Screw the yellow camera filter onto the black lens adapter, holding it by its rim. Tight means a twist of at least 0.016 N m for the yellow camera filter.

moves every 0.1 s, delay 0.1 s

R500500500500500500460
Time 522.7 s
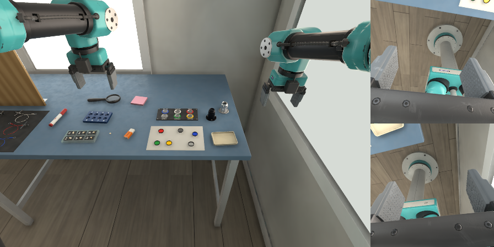C541 R577592386500600500600500496094 L429575385500600500600500495094

R497501500500499500460
R491503500501498500460
R481508499503496501466
R470512499504493502500
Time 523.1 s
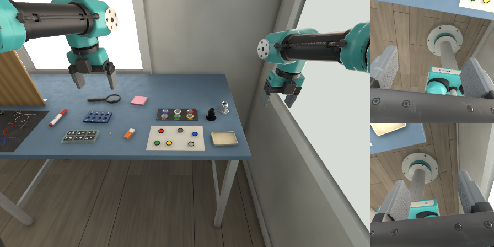C541 R573593386499600502600501499062 L429575385500600500600500495094

R460516499506491502500
R453519499507490502500
R450520498507489502500
R449522498507488502500
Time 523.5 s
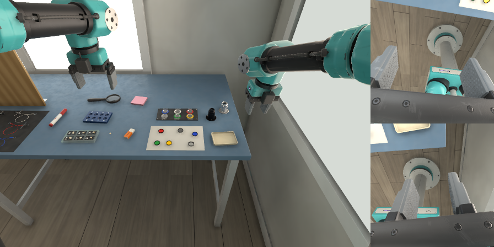C541 R554601385496599511599503514046 L429575385500600500600500495094

R449523498507488503500
R449524499507488503500
R450525499507489503500
R451525499507489503500
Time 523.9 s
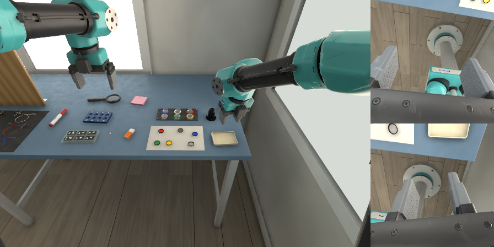C541 R532612385489597520595504532046 L429575385500600500600500495094

R452527498507488502500
R452528498507488502500
R453531499507488503500
R456533499507489503500
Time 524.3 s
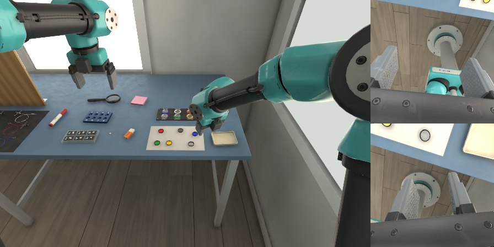C541 R511624384482595527588502548046 L429575385500600500600500495094

R460534499507489503500
R467532499507490502500
R477526500505493502500
R485518500503495502500
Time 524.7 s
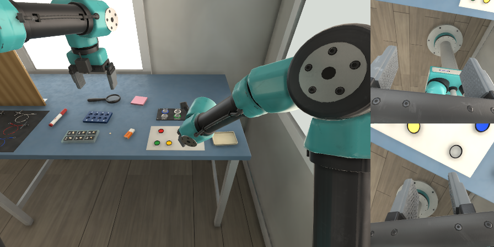C541 R497637383476591533580500560046 L429575385500600500600500495094

R493510500
hold
hold
R500500501
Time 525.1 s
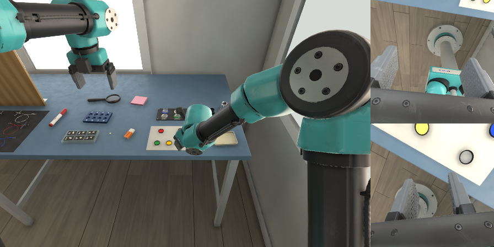C541 R495639383474591533579500562046 L429575385500600500600500495094

hold
R499500501500500500492
R495502506
R489505512
R482508519
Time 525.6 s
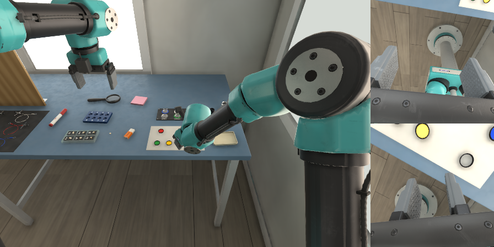C541 R493641386474591533579500562038 L429575385500600500600500495094

R477510524
R475513526
R478515525
R480516523
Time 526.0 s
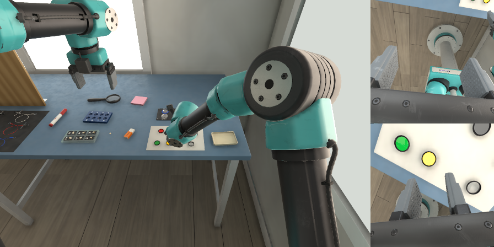C541 R483646397474591533579500562038 L429575385500600500600500495094

R483516519
R487516514
R491515509
R495510506
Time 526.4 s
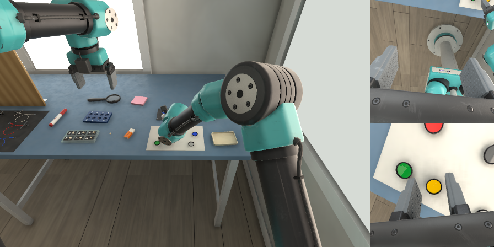C541 R477653403474591533579500562038 L429575385500600500600500495094

R498506503
hold
R500501500
hold
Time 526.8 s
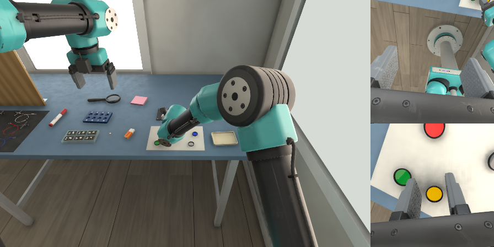C541 R476655404474591533579500562038 L429575385500600500600500495094

hold
R500501500
R499501500500499500486
R499501500
R500500500500500500500
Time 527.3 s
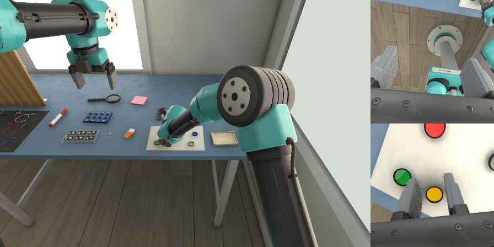C541 R476655404474591533578500562026 L429575385500600500600500495094

hold
hold
R500500500500500500497
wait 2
R500494501500499500500
R502488502500497500500
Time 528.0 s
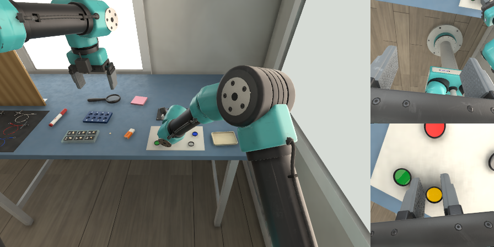C541 R476654404474591533578500562026 L429575385500600500600500495094

R506479505500494500500
R511473508500491500500
R518471514500489500500
R527473520499488500500
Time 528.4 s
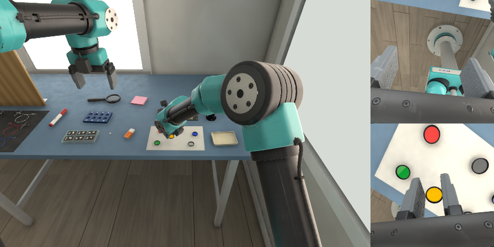C541 R481644408470590530570500571026 L429575385500600500600500495094

R534477526499486500500
R538482529500485500500
R541488531500485500500
R542491532500485500500
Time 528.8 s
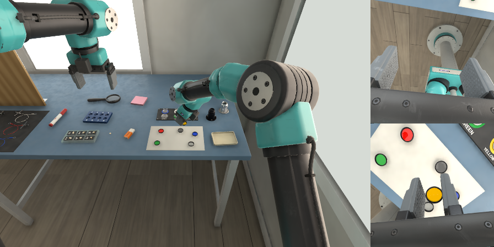C541 R497635420464591522553500585026 L429575385500600500600500495094

R542495533500485499500
R543498533500485499500
R543501533500485500500
R542503532500486500500
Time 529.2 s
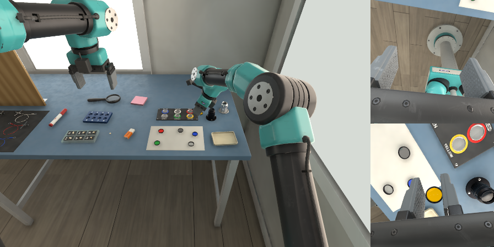C541 R516634434460591514533500594026 L429575385500600500600500495094

R540505531500487500500
R536505528500488500500
R528506522500490500500
R518505514501494500500
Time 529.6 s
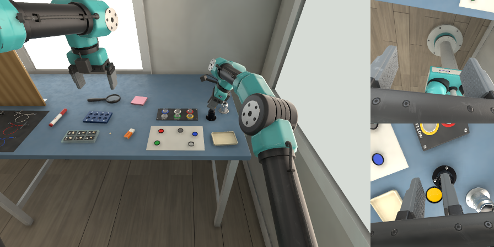C541 R531636446458591506515500599026 L429575385500600500600500495094

R510504507501497500500
R503501502500499500500
R500501501
hold
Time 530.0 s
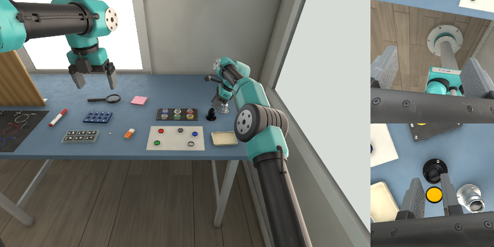C541 R534637447458591505512500599026 L429575385500600500600500495094

hold
R494501501
R488503502
R485507502
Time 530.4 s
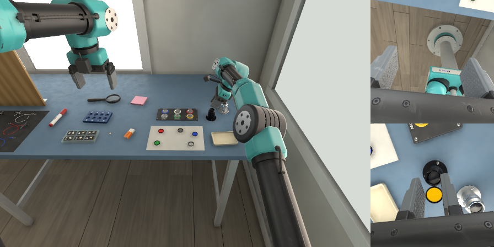C541 R531638448458591505512500599026 L429575385500600500600500495094

R488509502
R492510502
R497507501
R499504500
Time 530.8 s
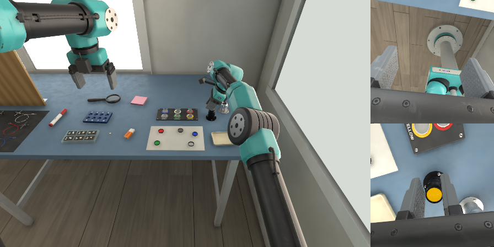C541 R527641448458591505512500599026 L429575385500600500600500495094

R500502500
R500502500
hold
hold
R500502501500502500500
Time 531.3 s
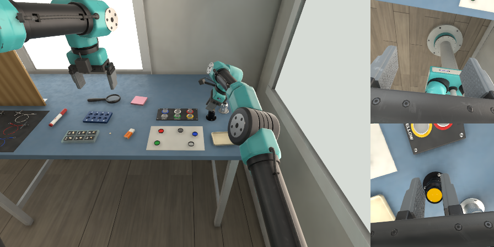C541 R527642448458591505512500599026 L429575385500600500600500495094

R500502501500506500500
R500501502500512500500
R500501503500517500500
R501501504500523500500
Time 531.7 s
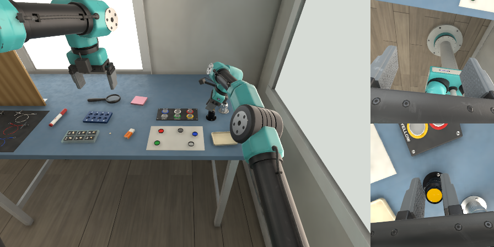C541 R528642449459591511525500597026 L429575385500600500600500495094

R502501504500529500500
R503500505500534500500
R503500504500536500500
R504500504500536500500
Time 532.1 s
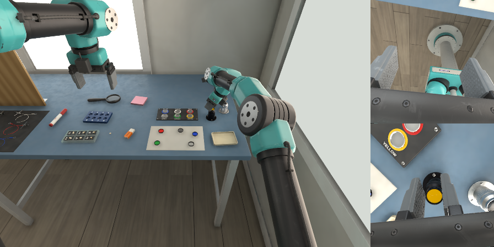C541 R528642451468591527565500576027 L429575385500600500600500495094

R504500503500534500500
R505500502500534500500
R505500502500533500500
R505500501500533500500
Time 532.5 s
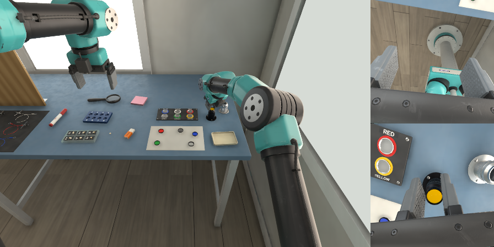C541 R530642452486591540594500534026 L429575385500600500600500495094

R505500500500533500500
R505500500500534500500
R505500499500536501500
R505500498500537501500
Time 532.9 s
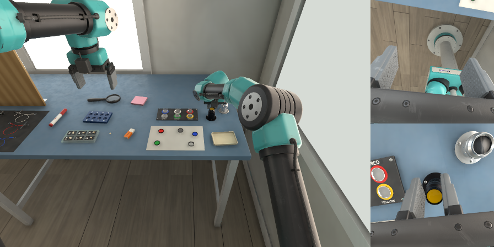C541 R532642452507591542599500484026 L429575385500600500600500495094

R505500497500537500500
R505500497500538500500
R504500496500538500500
R504500496500539500500
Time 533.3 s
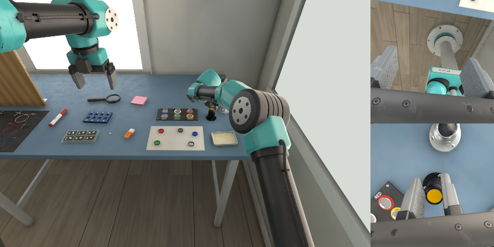C541 R535642451528591532575500434026 L429575385500600500600500495094

R503500495500538501500
R502500495500535501500
R501500497500526500500
R500500498500515500500
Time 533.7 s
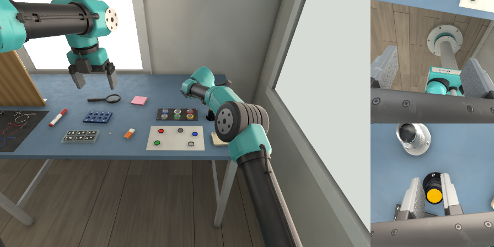C541 R536642449540591513532500405026 L429575385500600500600500495094

R500500499500507500500
hold
hold
R498500501500491500507
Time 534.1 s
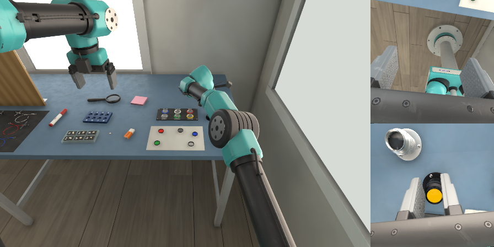C541 R536642449541591509523500403026 L429575385500600500600500495094

R497499502500480500500
R497499504500466500500
R496500505500454501500
R496499505500450501500
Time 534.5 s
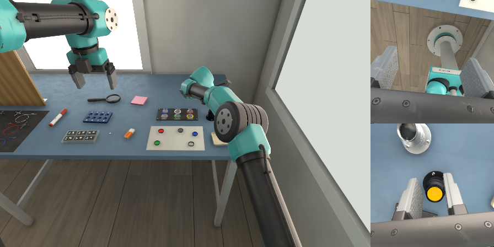C541 R535642450535591524557499418033 L429575385500600500600500495094

R495499504500450501500
R494500503500455500500
R495500502500460500500
R496500501500463501500
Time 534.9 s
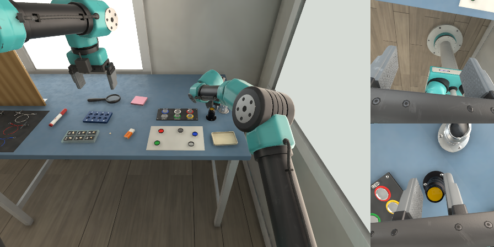C541 R532642452512591541597499474033 L429575385500600500600500495094

R496499500500466501500
R495499500500468500500
R496499499500468500500
R496500498499468500500
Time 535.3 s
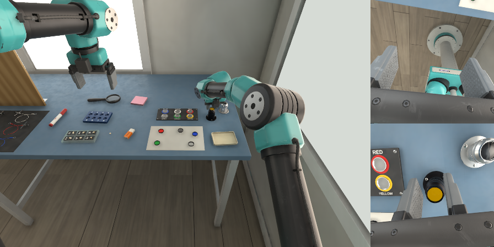C541 R531642452490591541597500524033 L429575385500600500600500495094

R496500498499468500500
R496500498500467500500
R497500497500465500500
R497500496500462500500
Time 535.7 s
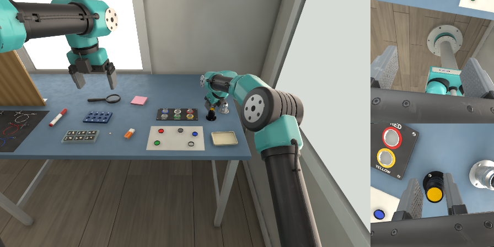C541 R529642451472591532574500567033 L429575385500600500600500495094

R497501496500461500500
R498500496500467500500
R498500497499476500491
R500500499499493500500
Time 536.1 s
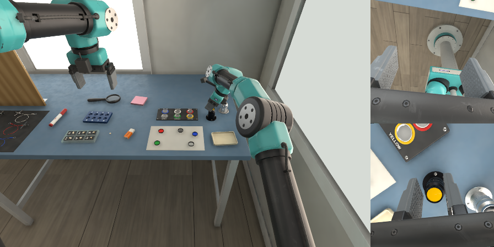C541 R528642449460591514532499595033 L429575385500600500600500495094

R501501502500511500500
R502500503500526500500
R503500504500537500500
R504500504500539500500
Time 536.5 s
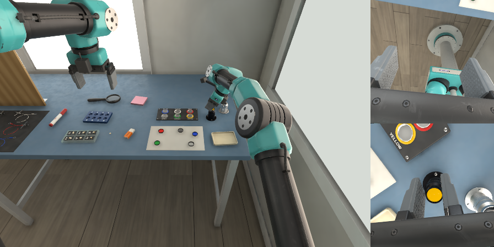C541 R528642450464591522552500586027 L429575385500600500600500495094

R504500503500537500500
R504500502500535500500
R504500502500534500500
R504500501500533500500
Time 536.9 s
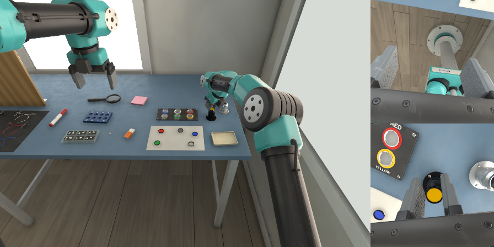C541 R530642452481591538589500547026 L429575385500600500600500495094

R504500500500533500500
R504500500500533500500
R504500499500534500500
R504500498500535501500
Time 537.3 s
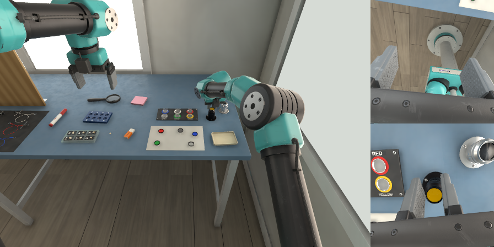C541 R532642452501591542600499499026 L429575385500600500600500495094

R504500498500538501500
R505500497500543500500
R505500496500547500500
R504501495500549501500
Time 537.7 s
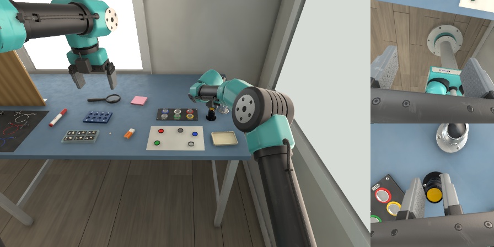C541 R534642451525590535582500443026 L429575385500600500600500495094

R503501495500544501500
R501501496500533500500
R500501497500520500500
R500501498501509500500
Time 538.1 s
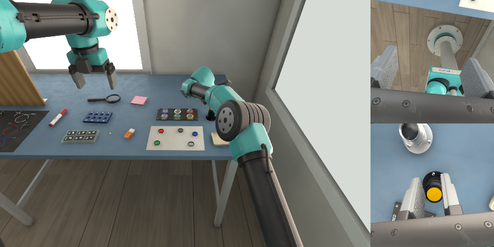C541 R535642449539591516538499408027 L429575385500600500600500495094

hold
R499501500500501500500
hold
hold
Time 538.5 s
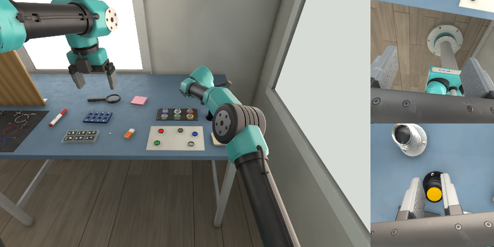C541 R535642449540591514534500406026 L429575385500600500600500495094

hold
R499500501500490500507
R499501503500477500500
R498500505500462500500
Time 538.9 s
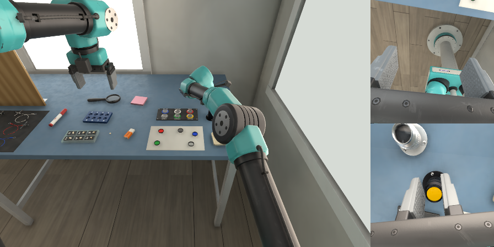C541 R535642449538591518543500410033 L429575385500600500600500495094

R496500506500451500500
R495499504500451501500
R494499502500454501500
R495499502500458501500
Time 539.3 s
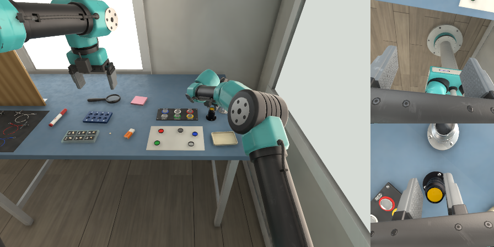C541 R533642451518591538590500457033 L429575385500600500600500495094

R496500501500463500500
R496499501500467500500
R495499500500469500500
R496500499500469500500
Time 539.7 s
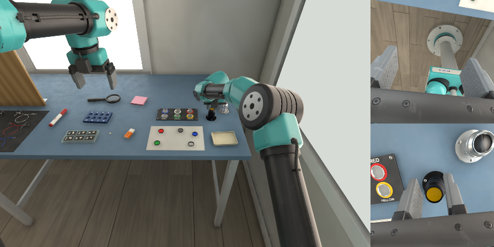C541 R531642452496591542599500511033 L429575385500600500600500495094

R496500499499468500500
R496499499499468500500
R496500498500467501500
R496500496500465501500
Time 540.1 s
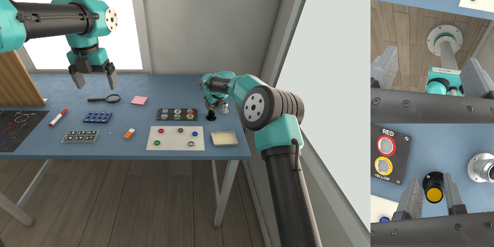C541 R529642451477591535584500555033 L429575385500600500600500495094

R497500496500463500500
R497500496500463500500
R498501497500468500500
R498500497500477500491
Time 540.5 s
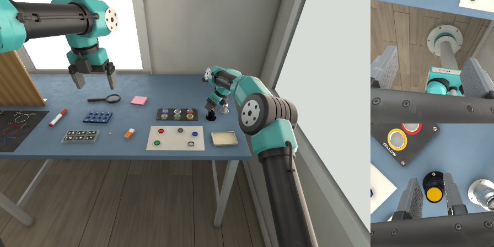C541 R528642450462590519544500590033 L429575385500600500600500495094

R500500499499497500500
R502500502500515500500
R502501504500528499500
R503500504500536499500
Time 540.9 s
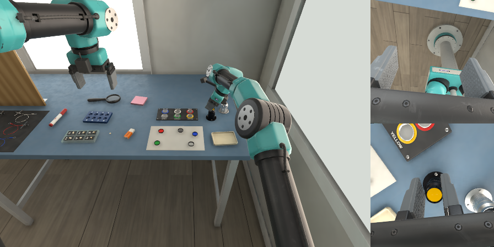C541 R528642450463591520547500588027 L429575385500600500600500495094

R504500504500537500497
R504500503500535500500
R504500502500533500500
R504500502500533500500
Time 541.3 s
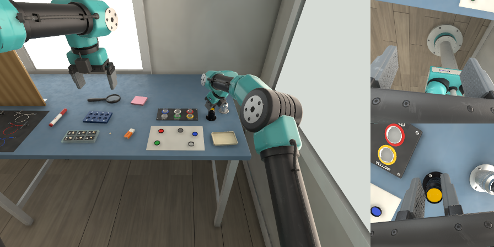C541 R530642451479591536586500552026 L429575385500600500600500495094

R504500501500532500500
R504500500500532500500
R505500500500532500500
R505500499500534500500
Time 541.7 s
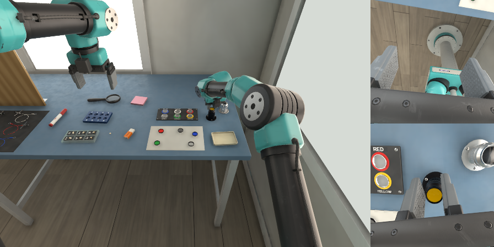C541 R531642452498591542600500506026 L429575385500600500600500495094

R505500498500537500500
R505500498500539501500
R505500497500542501500
R505500496500550500500
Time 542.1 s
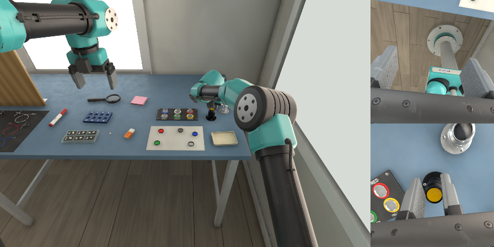C541 R534642451520591537588500452026 L429575385500600500600500495094

R504500495500549500500
R502500495500538500500
R501500497500520500507
R500500500500498500500
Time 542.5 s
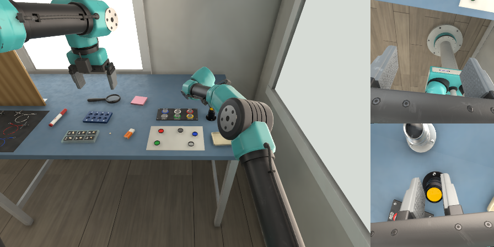C541 R535642449538591518544500410026 L429575385500600500600500495094

R498500503500477500500
R497500505500460500500
R495500505500451501500
R495500503500453501500
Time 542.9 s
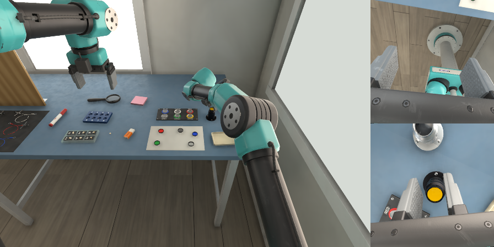C541 R534642451528591532576500435034 L429575385500600500600500495094

R495500502500457500500
R495500501499461500500
R496499501499465501500
R495500500500468501500
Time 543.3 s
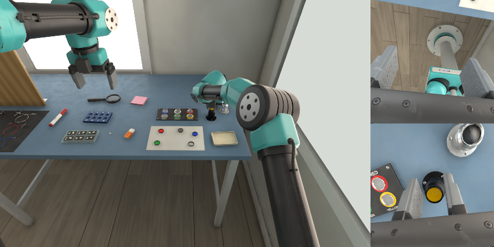C541 R532642452504591542600499492034 L429575385500600500600500495094

R495500500500468500500
R495500499500468500500
R496500498500468500500
R497500498500468500500
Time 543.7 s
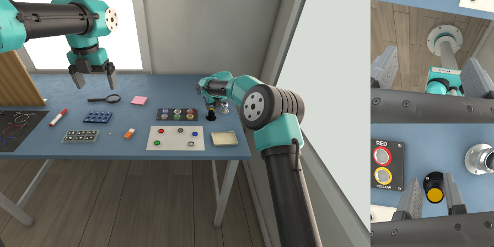C541 R530642452484591539592500538034 L429575385500600500600500495094

R496500498499466500500
R496500497499463500500
R497499496500462500500
R498500496500465501500
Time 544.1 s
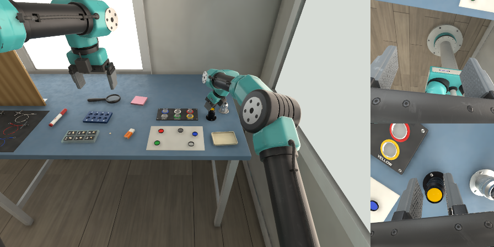C541 R528642450467591526561500579034 L429575385500600500600500495094

R498500496500471501491
R499501498500487500500
R501500501500507500500
R502500503500523500500
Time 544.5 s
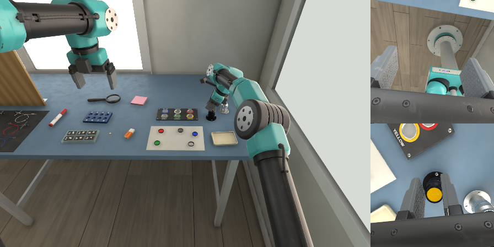C541 R528642449460591515535500594027 L429575385500600500600500495094

R503500504500532499500
R503500504500536499500
R504500504500536500500
R504500503500535500500
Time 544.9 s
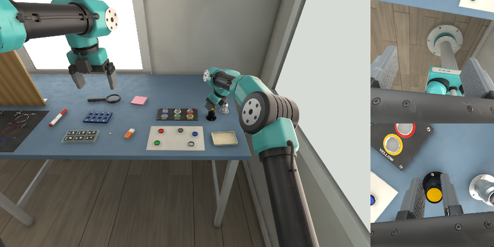C541 R529642451472591531574500567027 L429575385500600500600500495094

R504500502500533500500
R504500501500532500500
R505500501500533500500
R505500500500533500500
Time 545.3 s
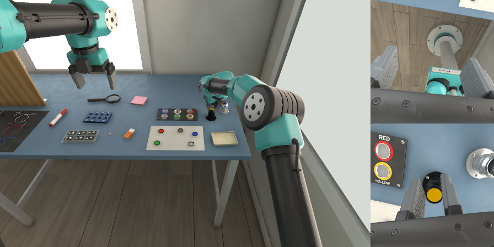C541 R531642452490591541597500524027 L429575385500600500600500495094

R504500500500532500500
R504500499500534500500
R505500498500538500500
R505500497500541501500
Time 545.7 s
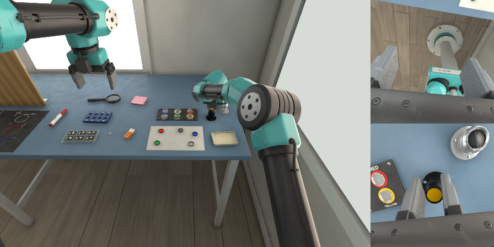C541 R533642452512591541597499474027 L429575385500600500600500495094

R505500496500547501500
R505500495500552500500
R503500495500544500500
R502501497500531500500
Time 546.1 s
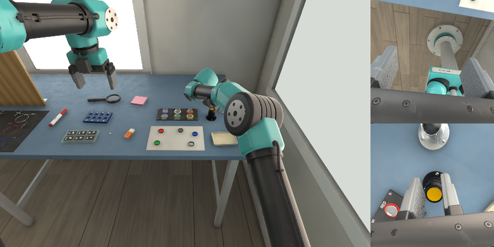C541 R535642450535591524557500418027 L429575385500600500600500495094

R501501498500517500500
hold
hold
hold
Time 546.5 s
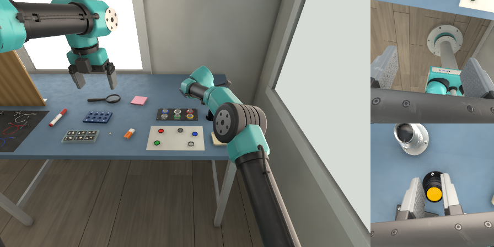C541 R535642449539591516538500408026 L429575385500600500600500495094

hold
R499501501500490500507
R499501503500478500500
R498500505500462500500
R496500505500451500500
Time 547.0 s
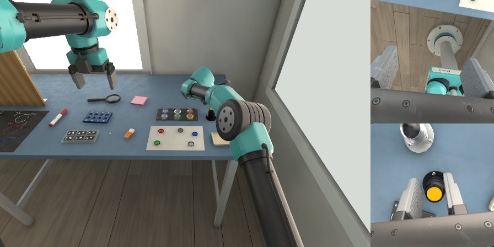C541 R535642450535591524558500419033 L429575385500600500600500495094

R494499503500451501500
R494499503500456501500
R495499502500460500500
R496500501500464500500
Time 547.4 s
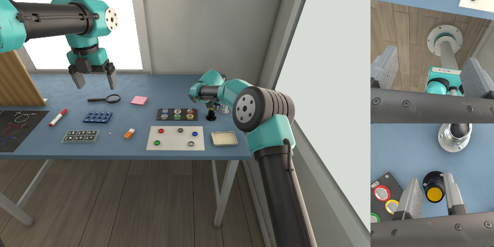C541 R533642452511591541597500475033 L429575385500600500600500495094

R495500500500467501500
R495500500500468501500
R496499499500468500500
R496500498500468500500
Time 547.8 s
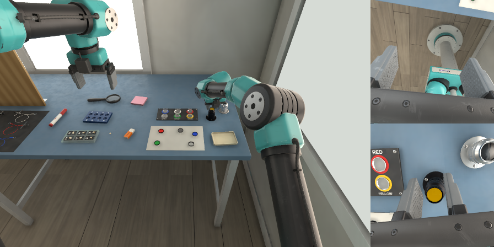C541 R531642452490591541597500525033 L429575385500600500600500495094

R496500498499468500500
R496500498499468500500
R496500497500465500500
R497499496500462500500
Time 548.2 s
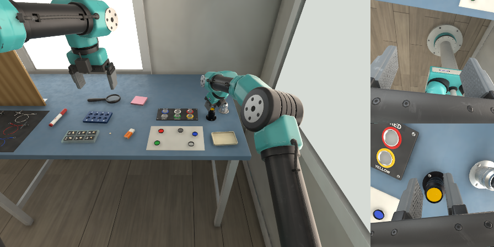C541 R529642451472591531575500567033 L429575385500600500600500495094

R498500496500462500500
R498500496500467500500
R499501497500475500491
R500501499500493500500
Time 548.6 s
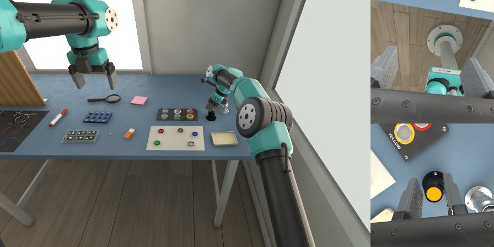C541 R528642449460591514532500595033 L429575385500600500600500495094

R501501502499512500500
R502500504500528500500
R503500505500538500500
R504499505500539500497
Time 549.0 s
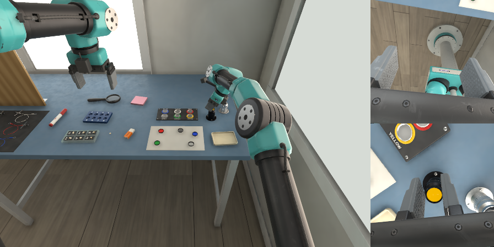C541 R528642450463591519546500589027 L429575385500600500600500495094

R504499504500536500500
R504499503501534500500
R504499502501534500500
R504499501500532500500
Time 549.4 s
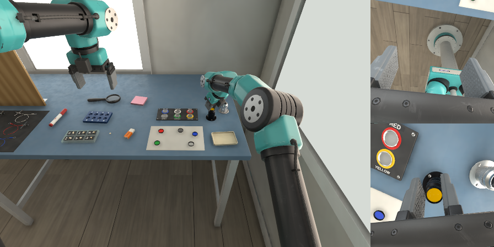C541 R530642452481591538589500545026 L429575385500600500600500495094

R504499501500532500500
R505499500500532500500
R505499500500533500500
R505500499500534500500
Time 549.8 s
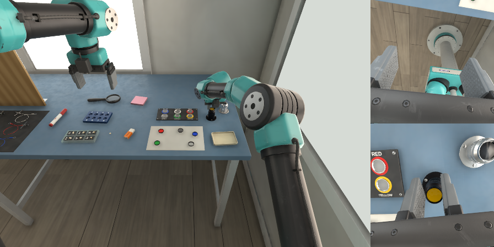C541 R532642452501590543600500499026 L429575385500600500600500495094

R505500498500538501500
R505500497500544501500
R505500496500547500500
R505500495500549500500
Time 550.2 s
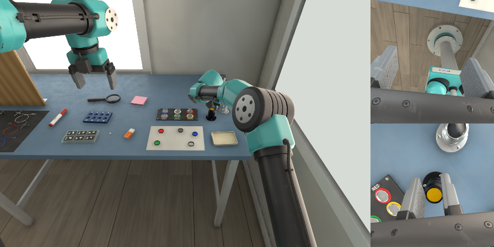C541 R534642451525590535581500442026 L429575385500600500600500495094

R503500495500544501500
R502500496500532501500
R500501498500515500507
R499501501500494500500
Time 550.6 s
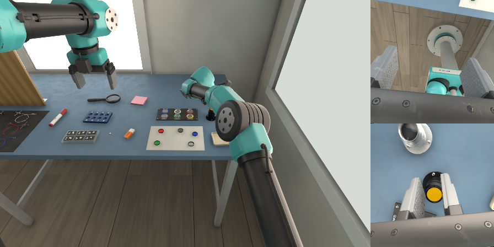C541 R536642449539591516538500408026 L429575385500600500600500495094

R498501504500474500500
R497500505500456500500
R495500504500449501500
R495499503500452501500
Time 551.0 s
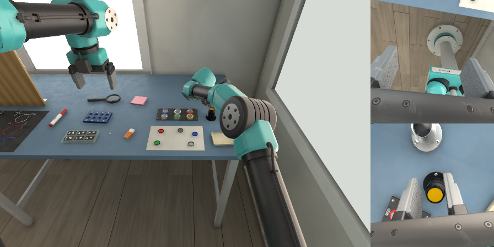C541 R534642451529591531575500434034 L429575385500600500600500495094

R494500502500457500500
R495500501500461500500
R496500501500465501500
R495500500499467501500
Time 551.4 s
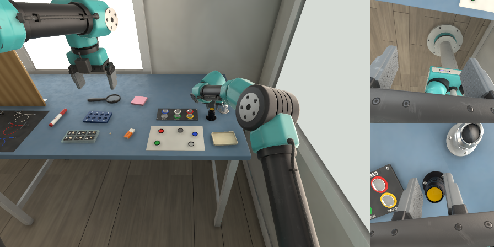C541 R532642452505590542599500490034 L429575385500600500600500495094

R495500500499468500500
R496499499500469500500
R496500499500468500500
R496500498500468500500
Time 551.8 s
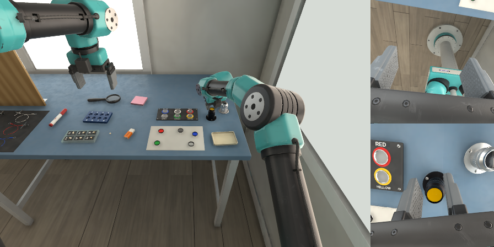C541 R530642452485591539593500537034 L429575385500600500600500495094

R496501497500468500500
R497500497499465500500
R497500497499462500500
R497500496500462500500
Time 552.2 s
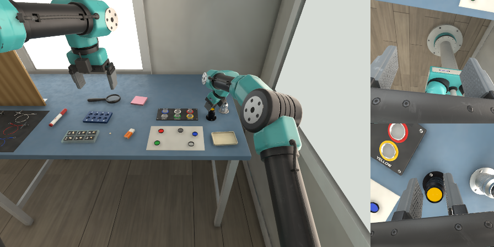C541 R529642451468591527563500577034 L429575385500600500600500495094

R498500496500467501500
R499500497500477501491
R500501499500495500500
R501500502500514500500
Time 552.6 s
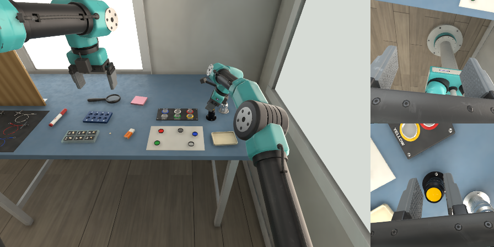C541 R528642449459590512527500596028 L429575385500600500600500495094

R502499504500529500500
R503500505500538499500
R504499504500539499497
R504499503500536500500
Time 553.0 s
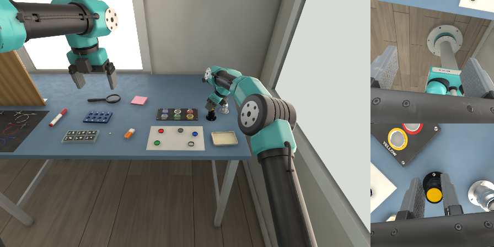C541 R529642451469591528566500575027 L429575385500600500600500495094

R504499503500534500500
R505499502500533500500
R505499501500533500500
R505499501500532500500
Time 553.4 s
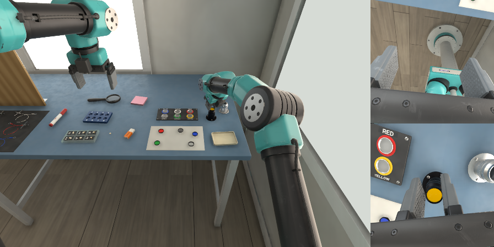C541 R530642452486591540594500533026 L429575385500600500600500495094

R504500500500532500500
R505500500500533500500
R505500499500534500500
R505500498500539500500
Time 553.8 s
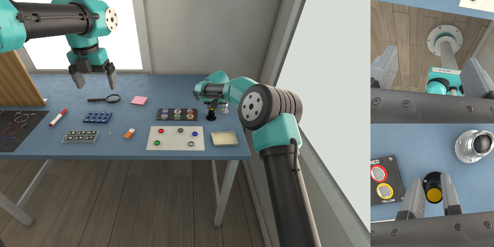C541 R532642452507591541599500485026 L429575385500600500600500495094

R505500497500544500500
R505500496500547500500
R504500495501549500500
R503500495501543500500
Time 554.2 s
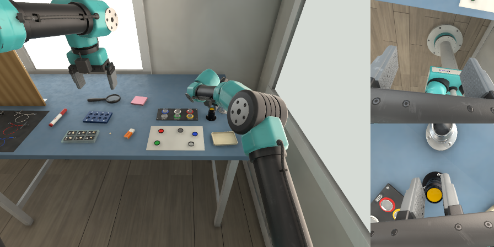C541 R535642451531591528568499427026 L429575385500600500600500495094

R501500496500531501500
R500501498500519501500
R500501499
hold
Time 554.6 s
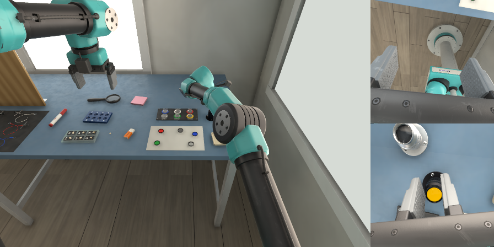C541 R536642449540591514535500406026 L429575385500600500600500495094

R500501500500500500500
hold
R499501500
R499501501500495500507
R498501502500485500500
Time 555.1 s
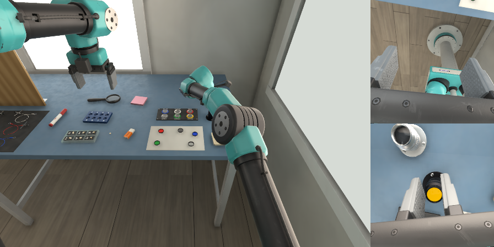C541 R535642449540591515536500407030 L429575385500600500600500495094

R498501504500471500500
R497499505500456501500
R496499504499450501500
R495499503500452500500
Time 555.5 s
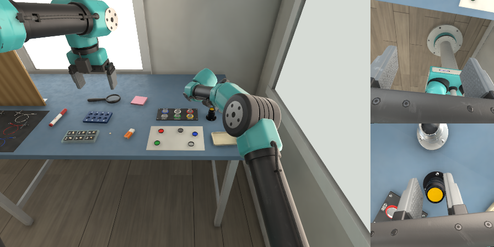C541 R534642451525591534581500441033 L429575385500600500600500495094

R494500503500456500500
R495499502500461501500
R496499501500466501500
R496500500500467501500
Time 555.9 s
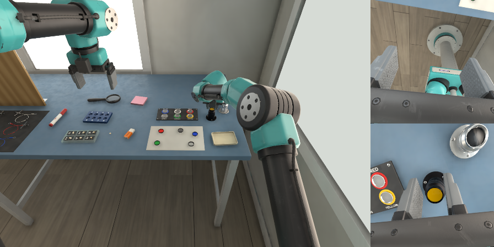C541 R532642452502591542600500497033 L429575385500600500600500495094

R495500500500468500500
R496499499500468500500
R496500498500468500500
R496500498499467500500
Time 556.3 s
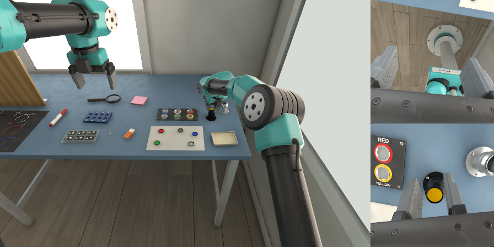C541 R530642452482591538590500543033 L429575385500600500600500495094

R495500497499465500500
R496500497500463500500
R497500496500464500500
R498501496500468500500
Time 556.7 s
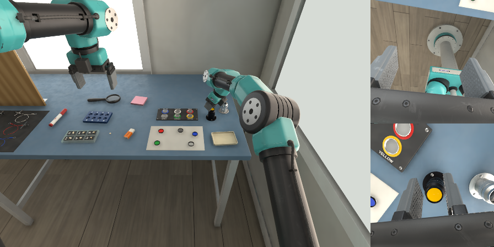C541 R528642450465591524556500583033 L429575385500600500600500495094

R499500497500475501491
R500500500500493500500
R500500502500511500500
R502500504500525500500
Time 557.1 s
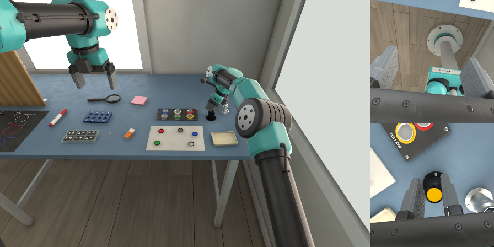C541 R528642450462591519545500589027 L429575385500600500600500495094

R503500504500534500500
R504500504500536500500
R504500503500535500500
R504500502500533500500
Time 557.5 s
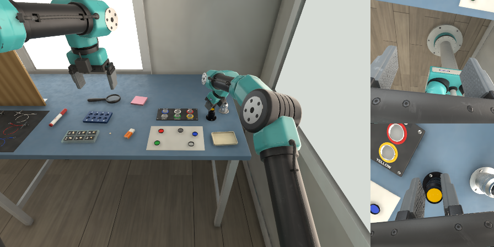C541 R529642451477591535583500556027 L429575385500600500600500495094

R504500502500532500500
R504500501500532500500
R504500500500532500500
R504500500500532500500
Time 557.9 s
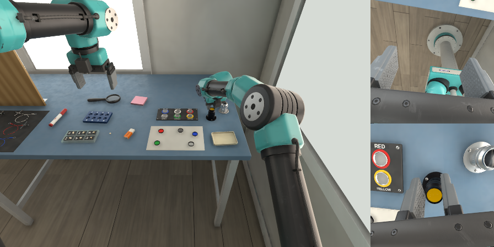C541 R531642452495591542599500511027 L429575385500600500600500495094

R504500499500533500500
R504500499500535500500
R505500498500538500500
R505500497500543500500
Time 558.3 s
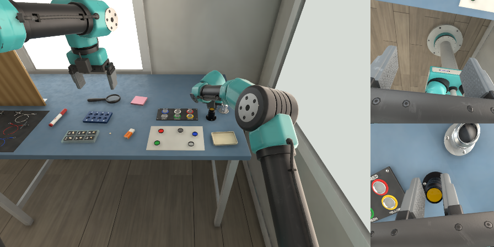C541 R533642452518591539591500459026 L429575385500600500600500495094

R505500496500549500500
R503500496500545500500
R502500496500534500500
R500500498501514501507
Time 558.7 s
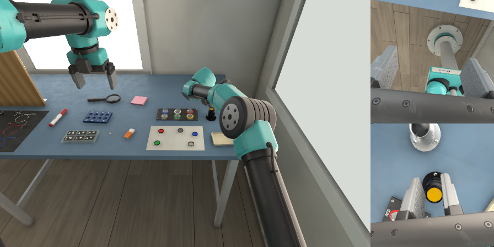C541 R535642450537591521550499414027 L429575385500600500600500495094

R499500501501493501500
R498500504500473500500
R496500505499457500500
R495500504500451500500
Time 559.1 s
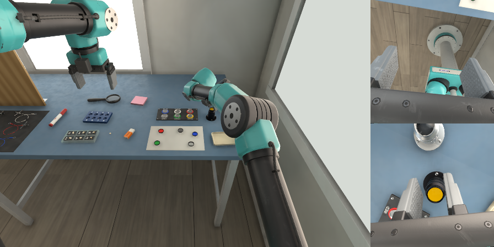C541 R534642451527591532576500435034 L429575385500600500600500495094

R495500502500455500500
R495500501500459501500
R495500501500462501500
R496499500500465500500
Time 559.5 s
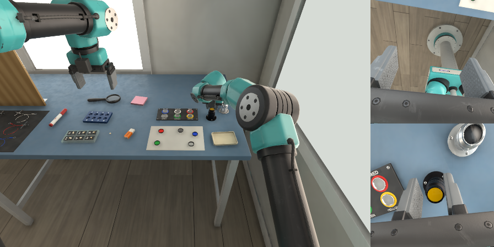C541 R532642452503591542600500493034 L429575385500600500600500495094

R495500500500468500500
R496499500500469500500
R496500499499468500500
R496500498499468500500
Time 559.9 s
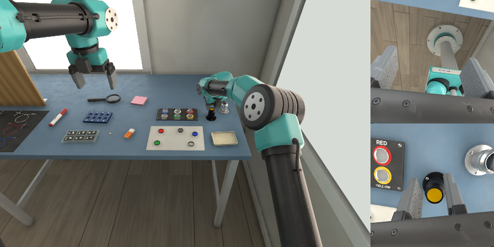C541 R530642452484591539592500540034 L429575385500600500600500495094

R496500497500467500500
R496500497500466500500
R497500497499463500500
R498500496499460500500
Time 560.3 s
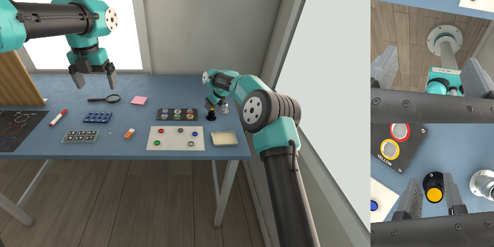C541 R528642451467591525560500580034 L429575385500600500600500495094

R498500495500461501500
R498500495500467501500
R499501496500475500489
R500500498500487500500
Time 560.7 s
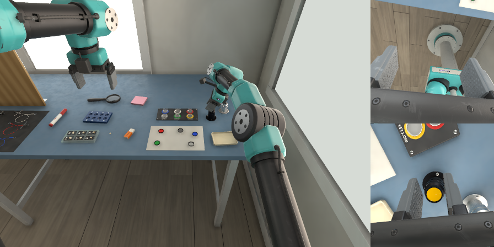C541 R528642449458591507515500599029 L429575385500600500600500495094

hold
hold
hold
hold
R501501502500508500500
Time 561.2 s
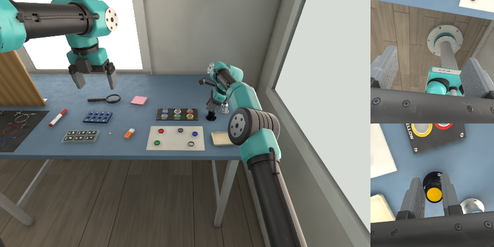C541 R528642448458591505512500599026 L429575385500600500600500495094

R501501503500517500500
R502501504500528499500
R503500505500537499500
R504500505500540499500
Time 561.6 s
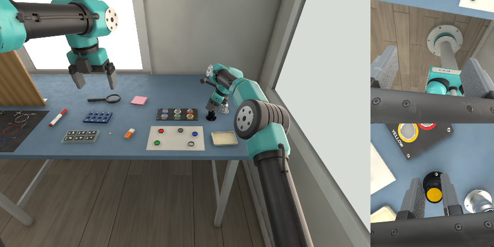C541 R528642450463591520548500588026 L429575385500600500600500495094

R504500505500539500500
R504500504500536500500
R504500503501532500500
R504500502501527500500
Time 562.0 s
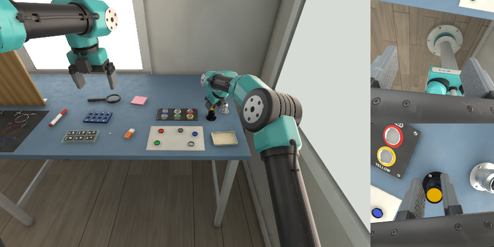C541 R530642452479591537586500550026 L429575385500600500600500495094

R503500501500522500500
R503500501500519500500
R503500500500518500500
R503500500500518500500
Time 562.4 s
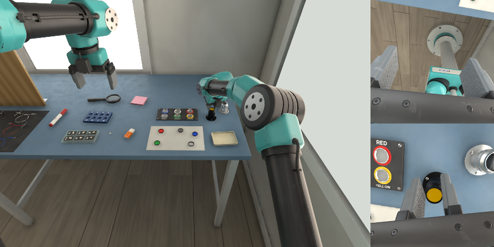C541 R531642452491590542598500522026 L429575385500600500600500495094

R503500500500518500500
R503500500499519500500
R503500500499518500500
R503500499500518500500
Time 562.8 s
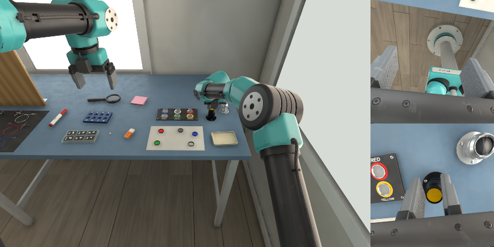C541 R532642452502591542600500494026 L429575385500600500600500495094

R503499499500518500500
R502500499500519500500
R502500499500518500500
R500500500500499500500
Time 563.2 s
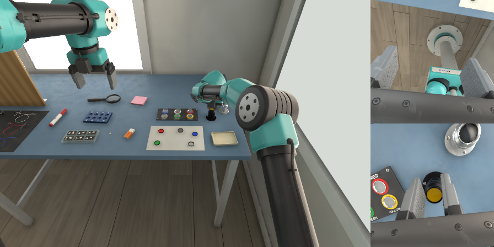C541 R533642452513591540595500468027 L429575385500600500600500495094

hold
hold
L500500500
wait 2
R501500500500504500500
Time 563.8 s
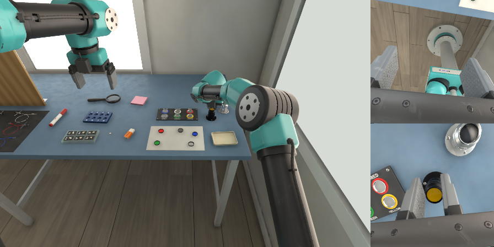C541 R533642452511591541597500475026 L429575385500600500600500495094

R501499499500509500500
R501499499500512500500
R502499499500513500500
R502499499500513500500
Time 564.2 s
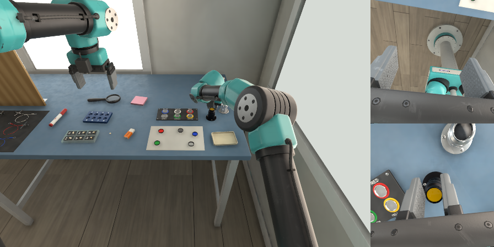C541 R533642452516591539592500462026 L429575385500600500600500495094

R501499499500513500500
R501500499500514500500
R501500499500513500523
R501500499500513500500
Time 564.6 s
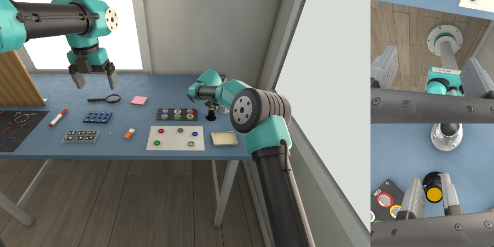C541 R534642451524591535583500444026 L429575385500600500600500495094

R501500499500512500500
R501500499500510500500
R501500499500508500500
R500500499500505500500
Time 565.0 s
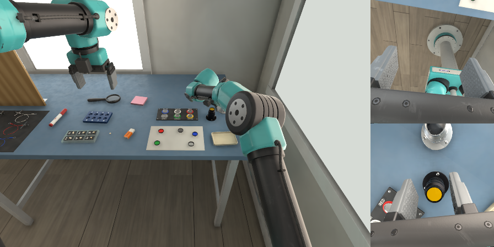C541 R535642451529591531573500431050 L429575385500600500600500495094

hold
hold
R500494498
R501485492
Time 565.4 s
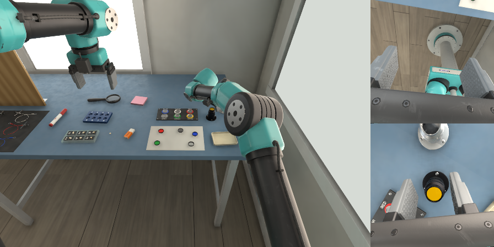C541 R535642450530591530571500429050 L429575385500600500600500495094

R502475478
R503470465
R504470456
R504477455
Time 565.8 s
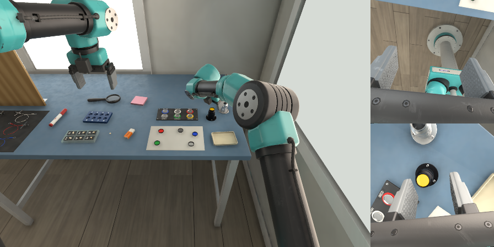C541 R535631439530591530571500429050 L429575385500600500600500495094

R503484464
R502491477
R502497489
hold
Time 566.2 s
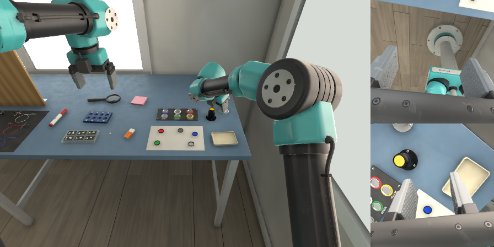C541 R537625426530591530571500429050 L429575385500600500600500495094

hold
hold
hold
hold
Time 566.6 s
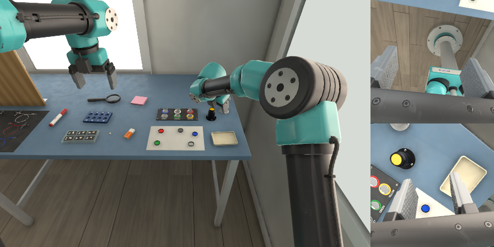C541 R537625426530591530571500429050 L429575385500600500600500495094

hold
hold
hold
hold
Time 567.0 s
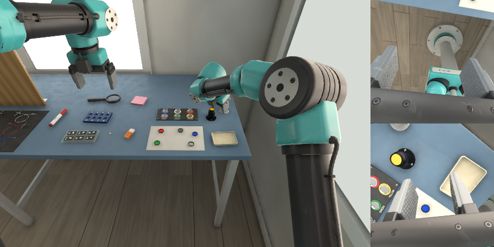C541 R537625426530591530571500429050 L429575385500600500600500495094

done
